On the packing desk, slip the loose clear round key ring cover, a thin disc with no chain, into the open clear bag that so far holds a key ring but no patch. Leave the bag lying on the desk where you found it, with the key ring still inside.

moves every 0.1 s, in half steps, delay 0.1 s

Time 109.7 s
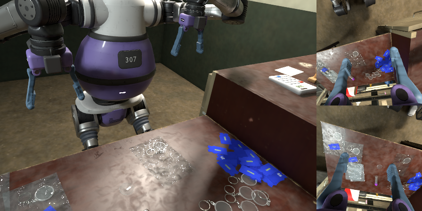C531 R444570369500600501585500552100e377544401 L532554441500600500585500552100e584521498

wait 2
R507502502500502497500
R514506503502504493500
R522510506502506490500
R532512511503510486500e500500500
R542514515506512483500e497496500
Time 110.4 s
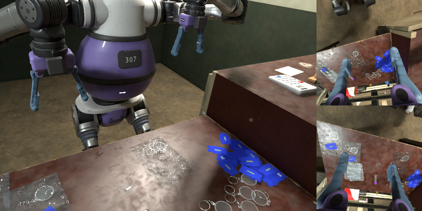C531 R447572370505600501587495550100e377545401 L532554441500600500585500552100e584521498

R548514518508516479500e496500501
R556516521509520475500e497506503
R563514525515524472500e497506503
R570514533520526469500e499506501
R574510537523530467500e494508503
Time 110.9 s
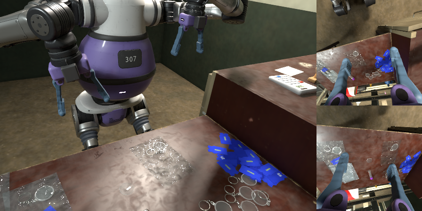C531 R462576375526596507591473533100e377546401 L532554441500600500585500552100e584521498

R577504540528534465500e494508503
R577498543535536464500e494508503
R578492544543540464500e493508504
R575486541549544464500e496508504
R573480538556546466500e496508504
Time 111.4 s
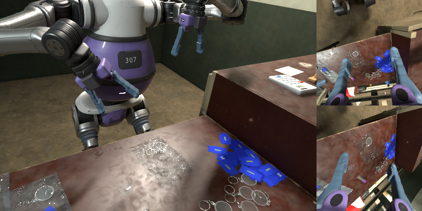C531 R484576386560578519580441489100e376548402 L532554441500600500585500552100e584521498

R567476533562546466500e493510504
R562472527569548468500e493512504
R553470515573550469500e493512504
R545470504577550471500e494510506
R534474492581550472500e494510506
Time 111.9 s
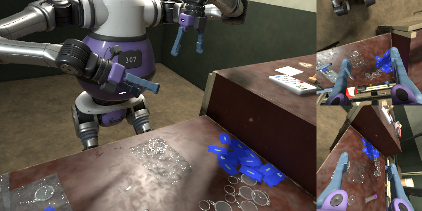C531 R502569394589542521541450424100e375550403 L532554441500600500585500552100e584522498

R524480482583550474500e494510506
R515490469583550474500e494512506
R505496462581548475500
R495508455580548476500
R487518452578548475500e496512504
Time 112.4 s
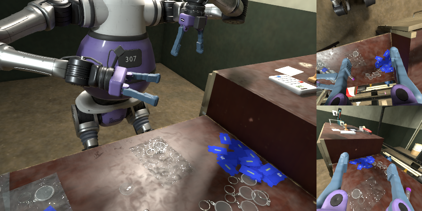C531 R508565387599510494492520402100e374552404 L532554441500600500585500552100e584521498

R477530450574548476500e496508501
R467536451570548478500e494506503
R460544455566548479500e496506504
R454550461558546480500e497506503
R453554465553544483500e497506503
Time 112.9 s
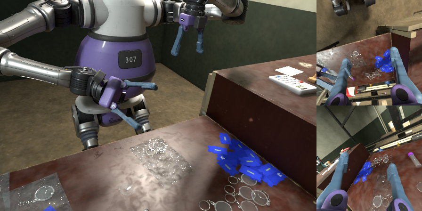C531 R500574374588506453468581451100e373555405 L532554441500600500585500552100e584521498

R450552471547542483500e500506503
R448550478540540484500e499504501
R449548482534538487500e499506501
R455542488530534491500e500504503
R458538493524530491500e501504501
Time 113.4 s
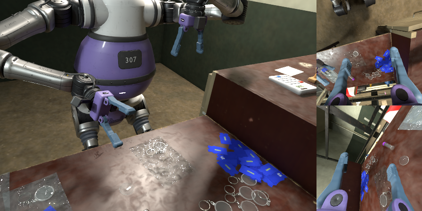C531 R486589367566519428474597502100e372556406 L532554441500600500585500552100e584521498

R462532495520524492500e500502500
R470526495514520495500e500502500
R479516498509514497500
R487512501507508499500
R494506500
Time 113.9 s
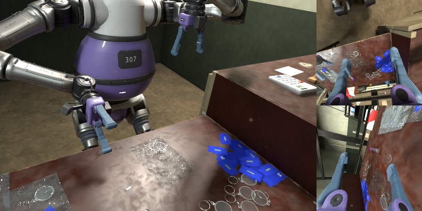C531 R476597366551528419484596523100e371557406 L532554441500600500585500552100e584521498

R500500500500502500500
hold
hold
R500500500500500500489 L500502497500500500493
R501506499501500501500 L497516489e497496497
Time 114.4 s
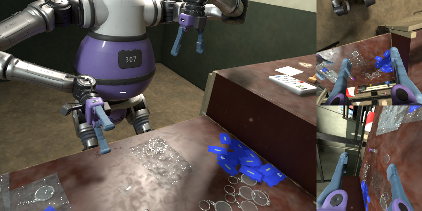C531 R476597366550530418485596525100e372557406 L532554441500600500585500552100e584521498

R504514499506500503470 L496534479500498500480e494492494
R510520499507500504500 L494550467500496500500e489504486
R516522499508500506464 L490560460500496500485
R518528496513500507500 L490566455500494500500
R518530496514500509460 L490570452499494501484
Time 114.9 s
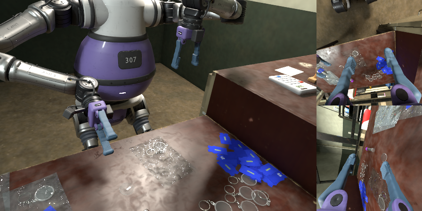C531 R478601366549535420482594530056e374559405 L531564434500600501584500554066e581523495

R518534499514500509472e527498491 L488574450497496500500
R518534499514500509472e527496491 L488578447499496499485
R516530496511500506500 L488578447500494500500
R511528495507500504500 L490578449499494501485
R510524490 L494576453497496500500
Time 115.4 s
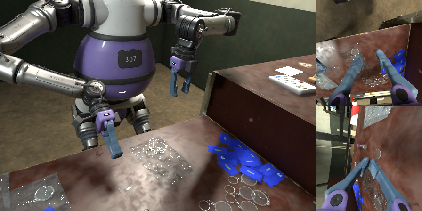C531 R483610365545548425475588541000e381559403 L528585420500600501581500559037e573533485

R513520488501498501500 L497572459497496500497
R513518485 L498566466
R512516483 L499558476
R509512489 L500546486
R504508493 L502536493e493512496
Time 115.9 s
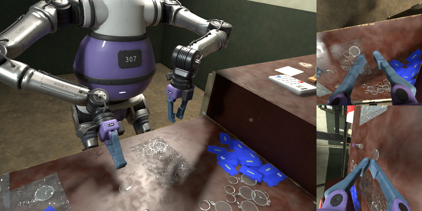C531 R486616361545550426473586543000e385561402 L526604410499600500579500561020e566543479

L500520497
hold
hold
hold
R507508487
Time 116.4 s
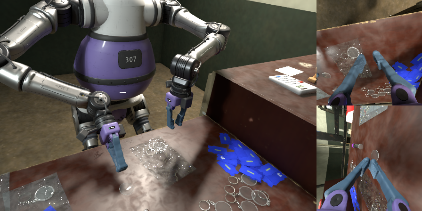C531 R487617360545550426473587542000e386562402 L527609409499600500579501561020e565545479

R518514475
R522516468
R519516465
R518516466
R518516472e526502495
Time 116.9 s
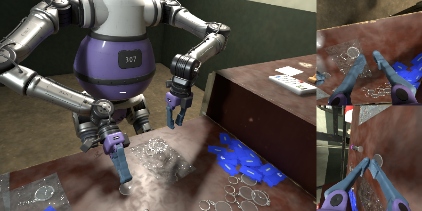C531 R491621352545550426473587543000e391564402 L527609409499600500579501561020e565545479

R510518482
R504516490
hold
R500502500
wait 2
R500504500
R500508500
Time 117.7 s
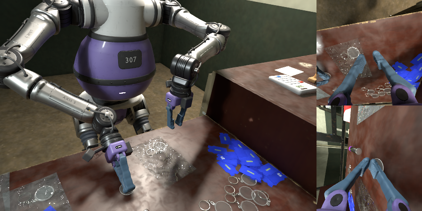C531 R493624349545550426473587542000e396565401 L527609409499600500579501561020e565545479

R500510500
hold
R499512501
R497512503
R494512506
R491514511
R488514517
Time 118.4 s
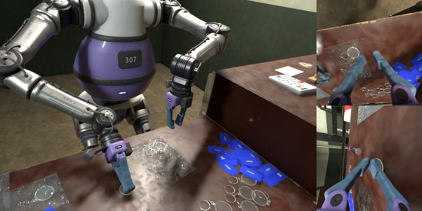C531 R493624349546549426474587542000e395566401 L527609409499600500579501561020e565545479

R485514522
R482516528
R481516529
R478514532
R475514538
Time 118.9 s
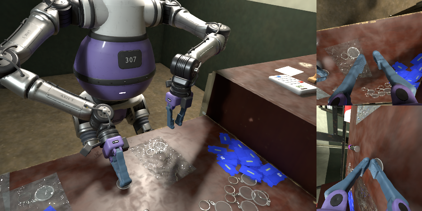C531 R490624354546549426474587541000e391566402 L527609409499600500579501561020e565545479

R475516540
R474516542
R472516540
R472516540
R474516542
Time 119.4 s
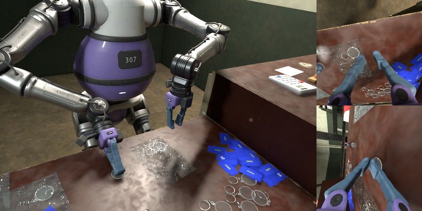C531 R484624364546549426474587541000e385567404 L527609409499600500579501561020e565545479

R474516542
R474514542
R472514540
R472516540
R472516540
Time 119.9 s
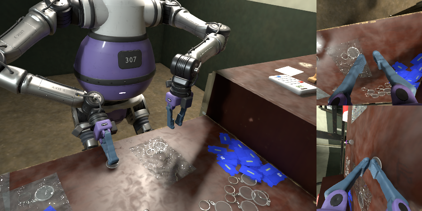C531 R478624374546549426474587541000e378568407 L527609409499600500579501561020e565545479

R474514542
R474516542
R474516539
R477514536
R479516533
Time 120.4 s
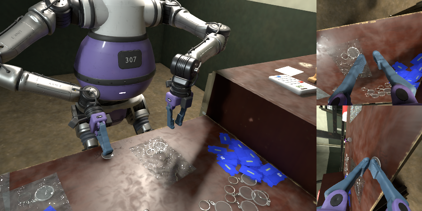C531 R472624384546549426474587541000e373568410 L527609409499600500579501561020e565545479

R480514528
R482516525
R485514519
R488514517
R491514511
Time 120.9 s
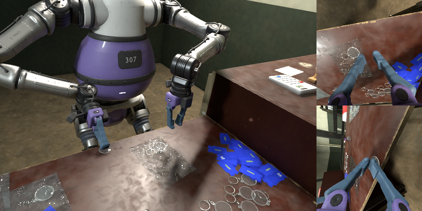C531 R468624390546549426474587541000e370569411 L527609409499600500579501561020e565545479

R494512508
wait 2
R496512504
hold
R497508503
R497502503
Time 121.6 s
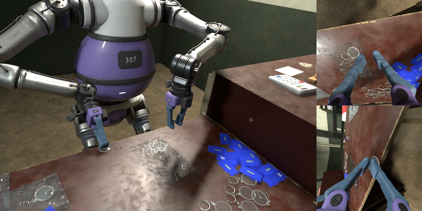C531 R467625391546549426474587542000e370569412 L527609409499600500579501561020e565545479

R502498496
R510498485
R513504482
R509510492
R503512497
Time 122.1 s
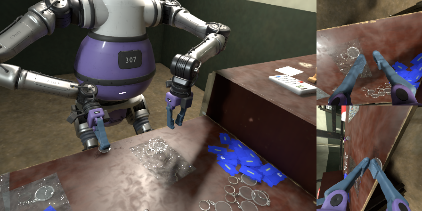C531 R469624389545550426473587542000e371569411 L527609409499600500579501561020e565545479

R501512499
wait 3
R500510503
R498508504
R496508510
R491508514
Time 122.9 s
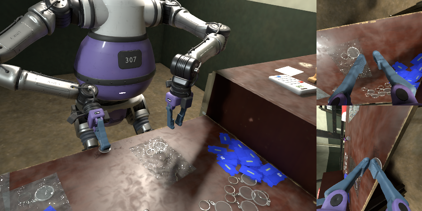C531 R469624389545549426474587542000e371569411 L527609409499600500579501561020e565545479

R490510518
R488510517
R491510514
R493508510
hold
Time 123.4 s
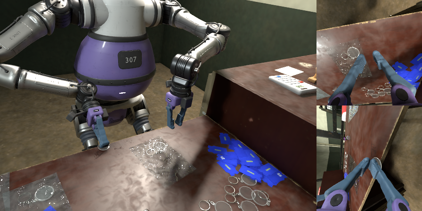C531 R467624392545549426474587542000e370570412 L527609409499600500579501561020e565545479

hold
hold
R496498504 L492506491
R493488507499500499514 L483510483
R487484518487502493507 L475516477
R484486532478502485510 L471518472
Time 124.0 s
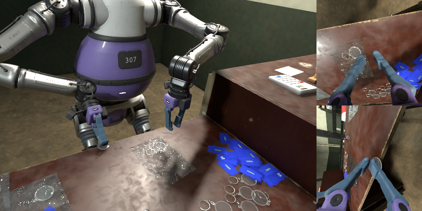C531 R466623393546549426474587542000e369569412 L525611407499600500579501561020e562546477

R481492541472500482500 L468520470
R481496538469500480510 L470518468
R487508527469500480500e508534520 L476520475
R493522515469502480514e518538516 L483520483
R498530507472502482500 L490520490
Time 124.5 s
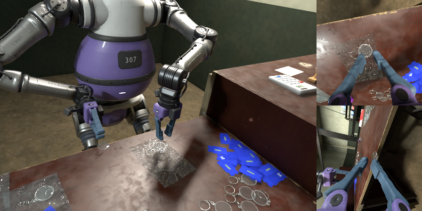C531 R462622402551521416489598518014e367577418 L517616399499600500579501561020e550549471

R500532503479500487500 L494518494
R500520500487500493500 L497512497
hold
hold
hold
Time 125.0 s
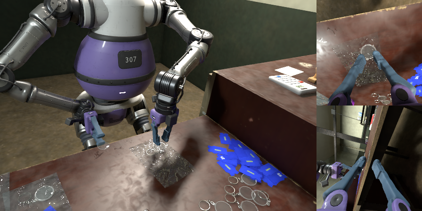C531 R462628403551501414500600501018e372584421 L515620398499600500579501561020e547551470

R503498489 L500506500
R506496480500500500503 L500514500
R508496479500500500503 L499518501
R509498483500500500496 L497516503
R510498485 L497516503
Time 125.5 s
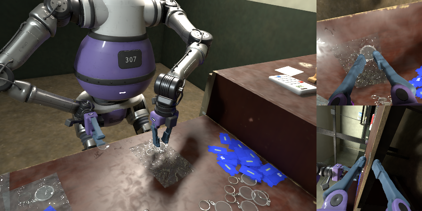C531 R463627399551501414500600502020e372583420 L515622398499600500579501561020e547553470

R509500486 L496514501
L497508500
R501500499
R500500500500500500486
hold
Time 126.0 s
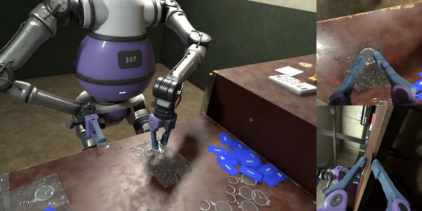C531 R464627397551501414500600501014e373583420 L514625398499600500579501561020e546554470

R500500500
hold
hold
hold
hold
L500502500
L500504500
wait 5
Re494502506
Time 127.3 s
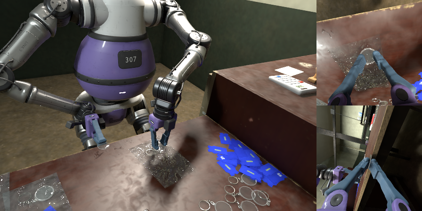C531 R464627397551501414500600501000e373583420 L514625398499600500579501561020e546554470

Re481514524
Re472522538
Re471524542
Re474524545
Re475524546
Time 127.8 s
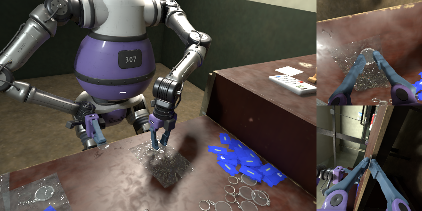C531 R464627396551501414500600501000e368588427 L514625398499600500579501561020e546554470

Re478524549
Re480524552
Re483526555
Re485526556
Re489524558
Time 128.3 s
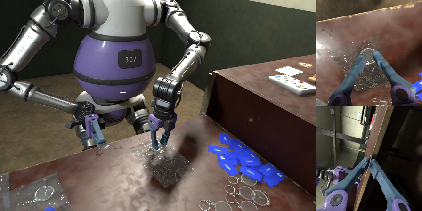C531 R464627396551501414500600501000e362595441 L514625398499600500579501561020e546554470

Re493524562
Re496526568
Re500526569
R501500501e505524572
Re511522575
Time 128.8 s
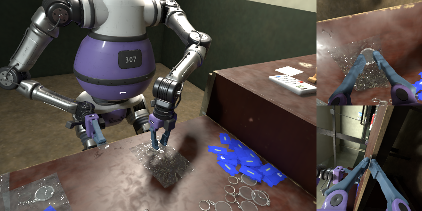C531 R464627396551501414500600501000e361602459 L514625398499600500579501561020e546554470

Re517522575
R500500500e520520573
R500488500501496501500e507508548 L500502500500504500500
R500472503500492503500e490494515 L501502501500510500500
R501468499501488504500 L500502500500516500500
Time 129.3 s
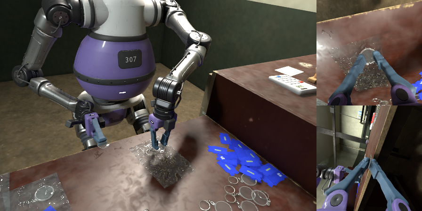C531 R464625397553502415499600502000e365607477 L514625398500600500581501559020e546554470

R502470493501486504500 L500502500500524500500
R503474486500478506500 L500502500500528500500
R503478480500470508500 L500504500500530500500
R502478476501466510500 L500504500500530500500
R503478477503466511500 L500502500501530501500
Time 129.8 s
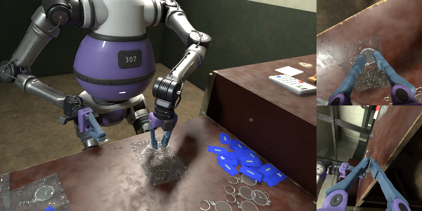C531 R465617393569506428492600501000e357600469 L514625398500600500593500538020e546554470

R503480477501466513500 L500502500501530501500
R505482479501466513500 L500502500500530500500
R505484479503466511500 L500502500500530500500
R502486479503466511500 L501502499500530500500
R501492477503466511500 L500504500500530500500
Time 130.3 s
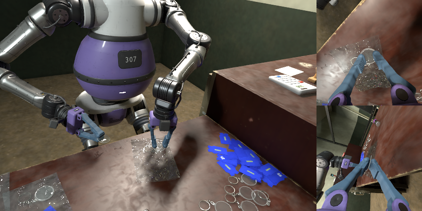C531 R466612387588516455481598498000e348586449 L514625398500600500600500510020e546554470

R502498476501466510500 L500504500500530500500
R503506477500466511500 L500504500500530500500e499494499
R502510479503466511500 L500504500500530500500e499494499
R502508479503466511500 L500506500501530501500
R501508477501464513500 L500504500501530501500
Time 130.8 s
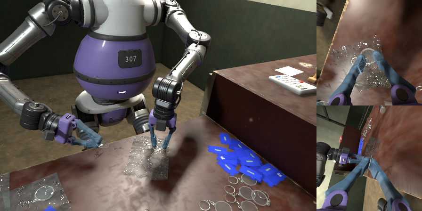C531 R466613381595527485472596492000e353585441 L514625398500600500598500480020e545553470

R499508476501464513500 L500504500500530500500
R501510475503466511500 L500506500500530500500
R499510476501466513500 L500504500500530500500
R499510476501466513500 L499504501501530501500
R498508477501466513500 L501504501501530501500
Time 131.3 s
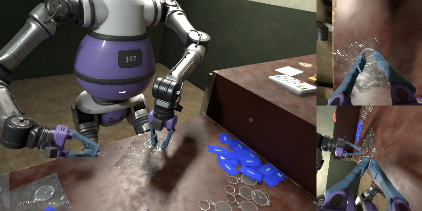C531 R466615374591537518466592483000e364584427 L514625398500600501588500453020e545553470

R499508479501466513500 L501504501500528500500
R500508480503468511500 L500504500500522500500
R503510486501472510500 L500504500500514500500
R507514499501472510500 L500504500501508501500
R511518512500470511500 L500504500
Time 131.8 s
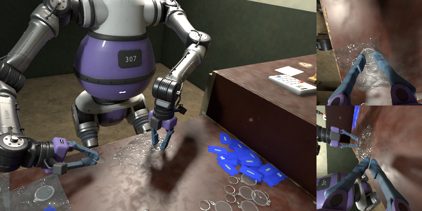C531 R466617369577545545464589473000e382581414 L514625398500600501577500436020e545554470

R514520517500472511500
R514520520501474510500
R511514514500484506500
R504506504500494503500
hold
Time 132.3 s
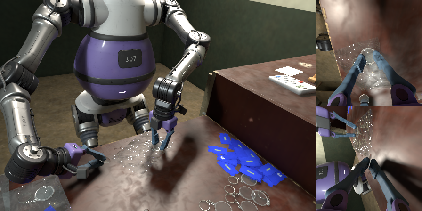C531 R470622373562550560463587466000e396579408 L514625398500600501576501435020e545554470

hold
hold
R506502497
R511504495500498500500
R516504490500496500500
R517504489500496500500
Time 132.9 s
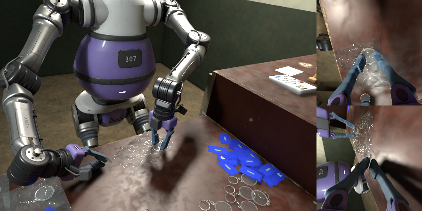C531 R471622372562550561464587466000e399578408 L514625398500600501576501435020e545554470

R516504493500496500500
R513504496
R510504499
R508502503
R507500504
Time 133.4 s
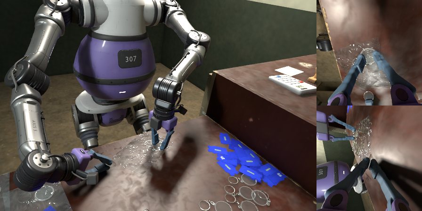C531 R475623371560550563465587465000e407576406 L514625398500600501576501435020e545554470

R508500506
R508502506
R510500507500498500500
R514500509
R517500512
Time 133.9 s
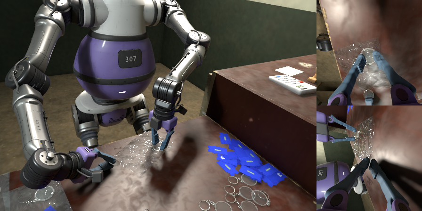C531 R477623373560550563465587465000e407577407 L514625398500600501576501435020e545554470

R518500513
R518500510
R513500505
hold
hold
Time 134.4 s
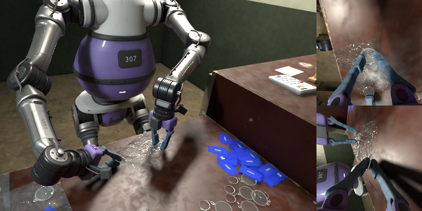C531 R481623376560550563465587465000e407578407 L514625398500600501576501435020e545554470

hold
R500498500500500500514
R501498501500500500515
R503496503
R501498504500500500506
R503494503
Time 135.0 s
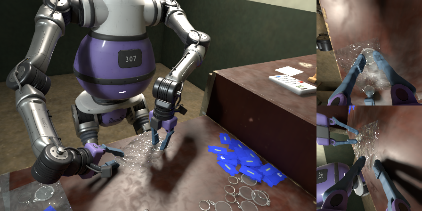C531 R482622376560550563465587464024e407578407 L514625398500600501576501435020e545554470

R501496501
hold
R500500500
hold
hold
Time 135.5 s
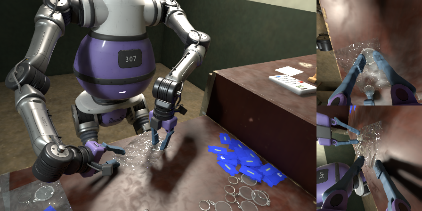C531 R482621376560550563465587465026e406578407 L514625398500600501576501435020e545554470

R507498507501500499500
R515498516503500497500
R518498519504500496500
R518500519504502496500
R518500519503502497500
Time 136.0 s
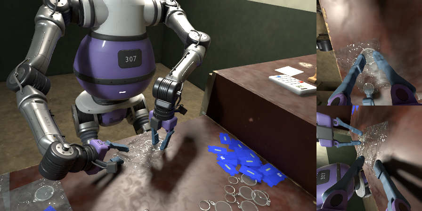C531 R485621380561547564467588467026e406580408 L514625398500600501576501435020e545554470

R517500517504500496500
R517500517504500496500
R515500519504500496500
R515500519504500496500
R515502519506500497500
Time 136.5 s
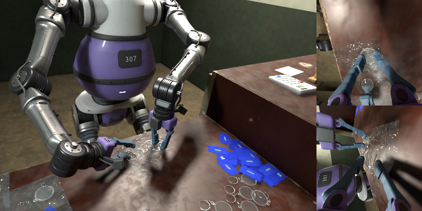C531 R490620385563542565470591470026e406582410 L514625398500600501576501435020e545554470

R517502517
R514500512501500499500
R503500500497500503500
R492502486493500507500
R486502477489500508500
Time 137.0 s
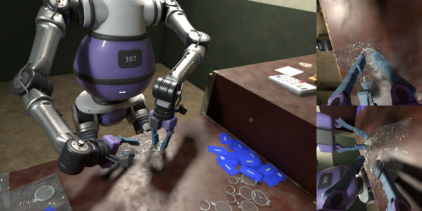C531 R492621387563542565470591471026e406584411 L514625398500600501576501435020e545554470

R485502476488500511500
R481500471
R477502464
R474506458
R473504457
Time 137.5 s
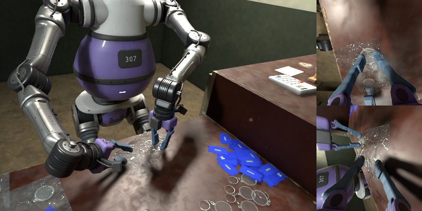C531 R487621379560549563465587465026e407580408 L514625398500600501576501435020e545554470

R473496460
R471484467
R465466478
R455450485
R451442489
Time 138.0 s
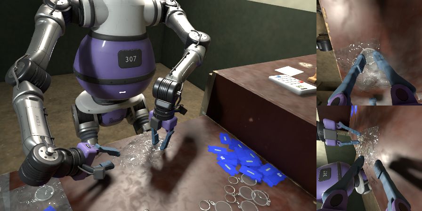C531 R478616370560549563465587465026e408574405 L514625398500600501576501435020e545554470

R453442492
R465454492
R475470494500498500500
R489486497
R497496500
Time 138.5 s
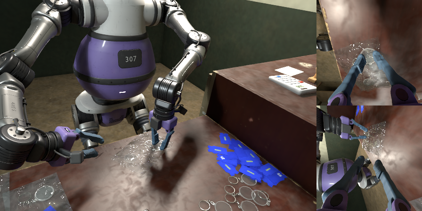C531 R467603368560550563465587464026e397570404 L514625398500600501576501435020e545554470

R500500500
hold
hold
hold
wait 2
R508506514500504500500e481520509 L500486500
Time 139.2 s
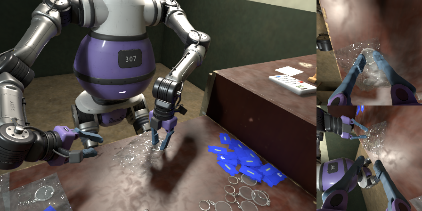C531 R467603368560550563465587465026e397570404 L514625398500600501576501435020e545554470

R515512530500510500500e464532520 L500470503e513478499
R520516541500514500500 L501460507
R524518549500516500500 L504460516
R527524554500518500500 L511464534
R526522556501518499500 L517464550
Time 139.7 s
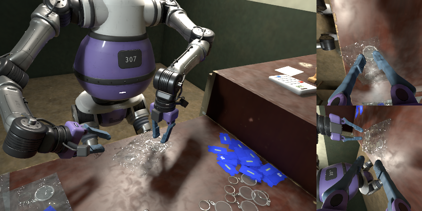C531 R472607377565550557461586468026e388577409 L514617400500600501576501435020e549549471

R524522557501518499500 L521464563
R526522559500518500500 L522462570
R527522557500516500500 L521460574e566472542
R526520553500516500500 L521460577
R519522543500512500500 L522460578
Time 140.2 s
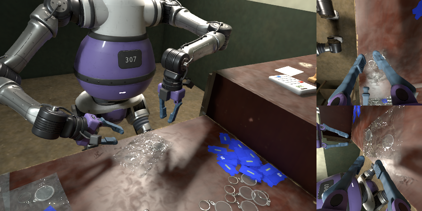C531 R480613393574550545456586475026e376584418 L520606417500600500576500435020e568543481

R513524531500506500500 L525460578
R509526519 L525466576
R508526509 L521470566
R504522504 L516476548
R499516501 L511484531
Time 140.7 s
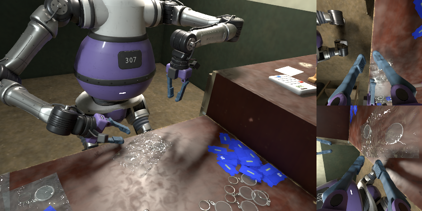C531 R484620401576550540455586478026e374587421 L526596438500600500576500435020e583538495

R499508499 L505492514
L501498504
R500502500
hold
R500502497
R500502489
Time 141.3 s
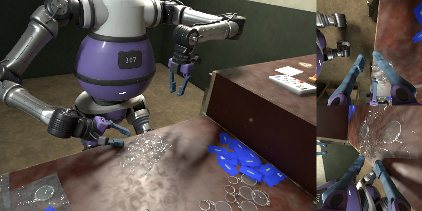C531 R484622401576550540455586478026e374588422 L528594442500600501576501435020e585537498

R500502480500502500500
R502502473
R505502468500502500500
R508502465
R508502468500502500500
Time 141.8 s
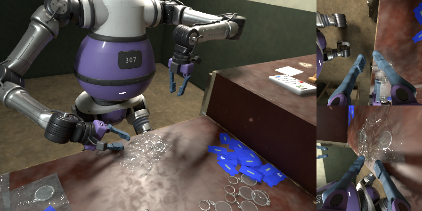C531 R484622394577550540455587478026e377587420 L528594442500600501576501435020e585537498

R508502470500504500500
R508502476
R505502487
hold
hold
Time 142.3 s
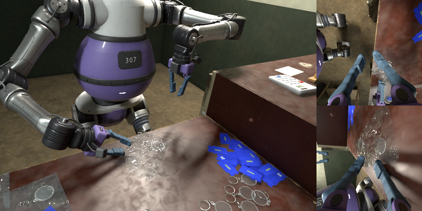C531 R486621388578550538454587479026e381587418 L528594442500600501576501435020e585537498

hold
hold
hold
hold
hold
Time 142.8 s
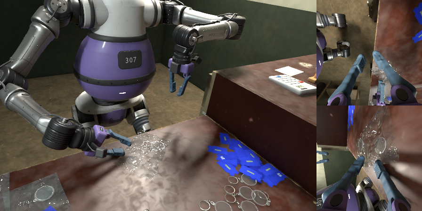C531 R486621388578550538454587479026e381587418 L528594442500600501576501435020e585537498

hold
hold
hold
R507502493499502499500
R513502482497502500500
R519502474497502500500
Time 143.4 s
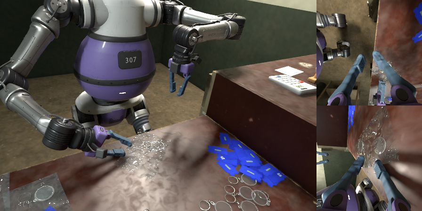C531 R487622387578550537455587479026e382587418 L528594442500600501576501435020e585537498

R522500471
R523500469500504500500
R523500469
R522500474500504500500
R522500479
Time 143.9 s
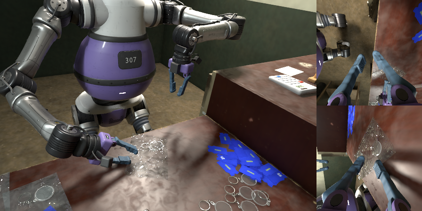C531 R492621379579550535454586479026e390587415 L528594442500600501576501435020e585537498

R514500486
hold
hold
R500500500500502500500
hold
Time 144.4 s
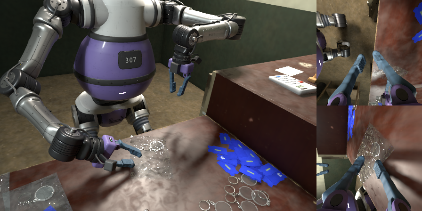C531 R495621377579550534454586480026e394586413 L528594442500600501576501435020e585537498

hold
hold
hold
hold
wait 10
R504502496
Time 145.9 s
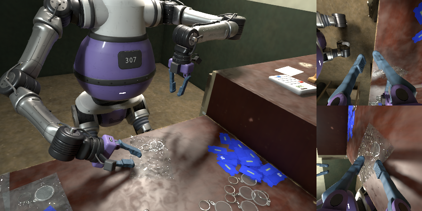C531 R495621377580550534454586480026e394587414 L528594442500600501576501435020e585537498

R510502490500502500500
R519502485500504500500
R529502481
R533502480500504500500
R534502481
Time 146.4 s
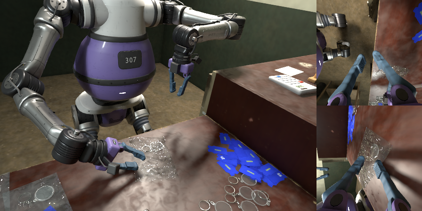C531 R499622373580550532454587481026e399586412 L528594442500600501576501435020e585537498

R534502481499504501500
R536502482499504501500
R533502485500504500500
R527502488
R517502492500502500500
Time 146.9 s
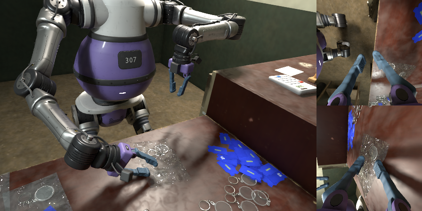C531 R508622368581550530453586483026e410584410 L528594442500600501576501435020e585537498

R509502497
hold
hold
hold
hold
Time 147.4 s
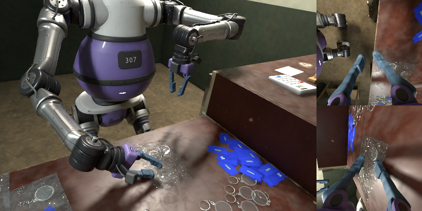C531 R511622367581550529453587483026e413583410 L528594442500600501576501435020e585537498

hold
hold
hold
hold
hold
hold
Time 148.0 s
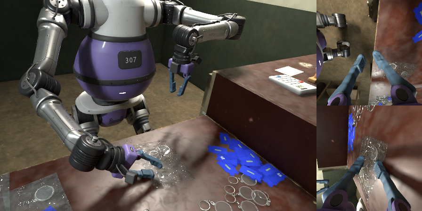C531 R511622367581550529453586483026e413583410 L528594442500600501576501435020e585537498

hold
hold
R507502507500492500500
R514502512500484500500
R517502515500482500500
R512500513500484500500
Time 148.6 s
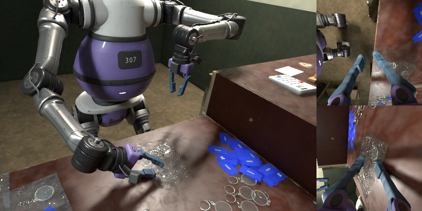C531 R512622368580550534454587480026e417582409 L528594442500600501576501435020e585537498

R507492507
R499480501
R487468498
R480460500500498500504
R466458502
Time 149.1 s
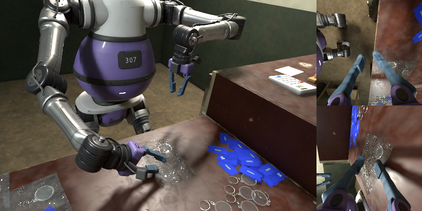C531 R513618370577550539455586477026e418579408 L528594442500600501576501435020e585537498

R452458507500500500500
R433462511
R418464515500500500503
R413468514
R416470514501498499503
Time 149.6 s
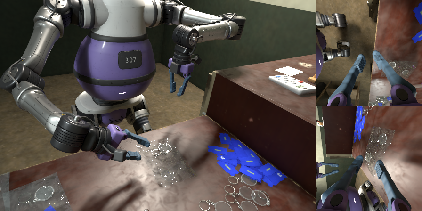C531 R497606372577551539455586476033e398579408 L528594442500600501576501435020e585537498

R419470517
R422468517501498499503
R426470515
R432474513
R446480507
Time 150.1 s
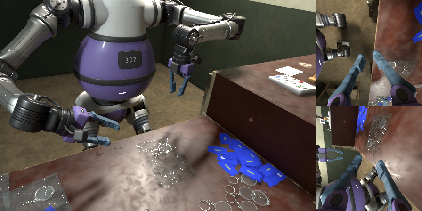C531 R475598377577551539455586476039e376576412 L528594442500600501576501435020e585537498

R463486505
R482494501
R496500501500500500504
R500500500
hold
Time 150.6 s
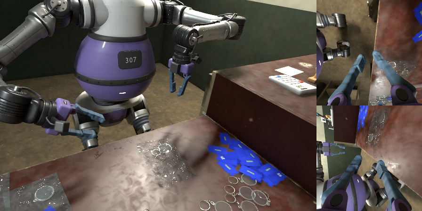C531 R466595378577550539456586476039e369573414 L528594442500600501576501435020e585537498

R501500499500500500497
hold
R500500500
R500500500500500500507
hold
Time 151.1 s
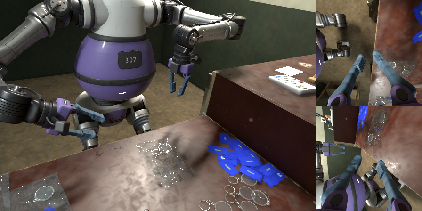C531 R466595378577550539455586476040e369573414 L528594442500600501576501435020e585537498

R500500500
hold
hold
hold
hold
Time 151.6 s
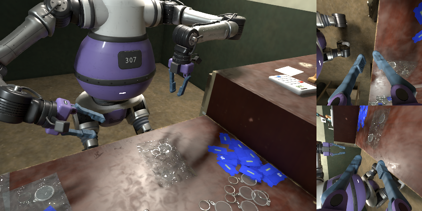C531 R466595378577550539456586476040e369573414 L528594442500600501576501435020e585537498

hold
hold
hold
hold
hold
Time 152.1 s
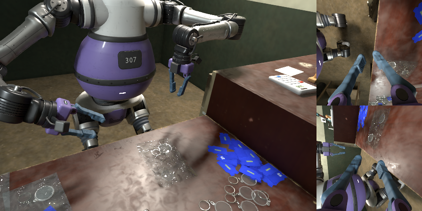C531 R466595378577550539456586476040e369573414 L528594442500600501576501435020e585537498

done
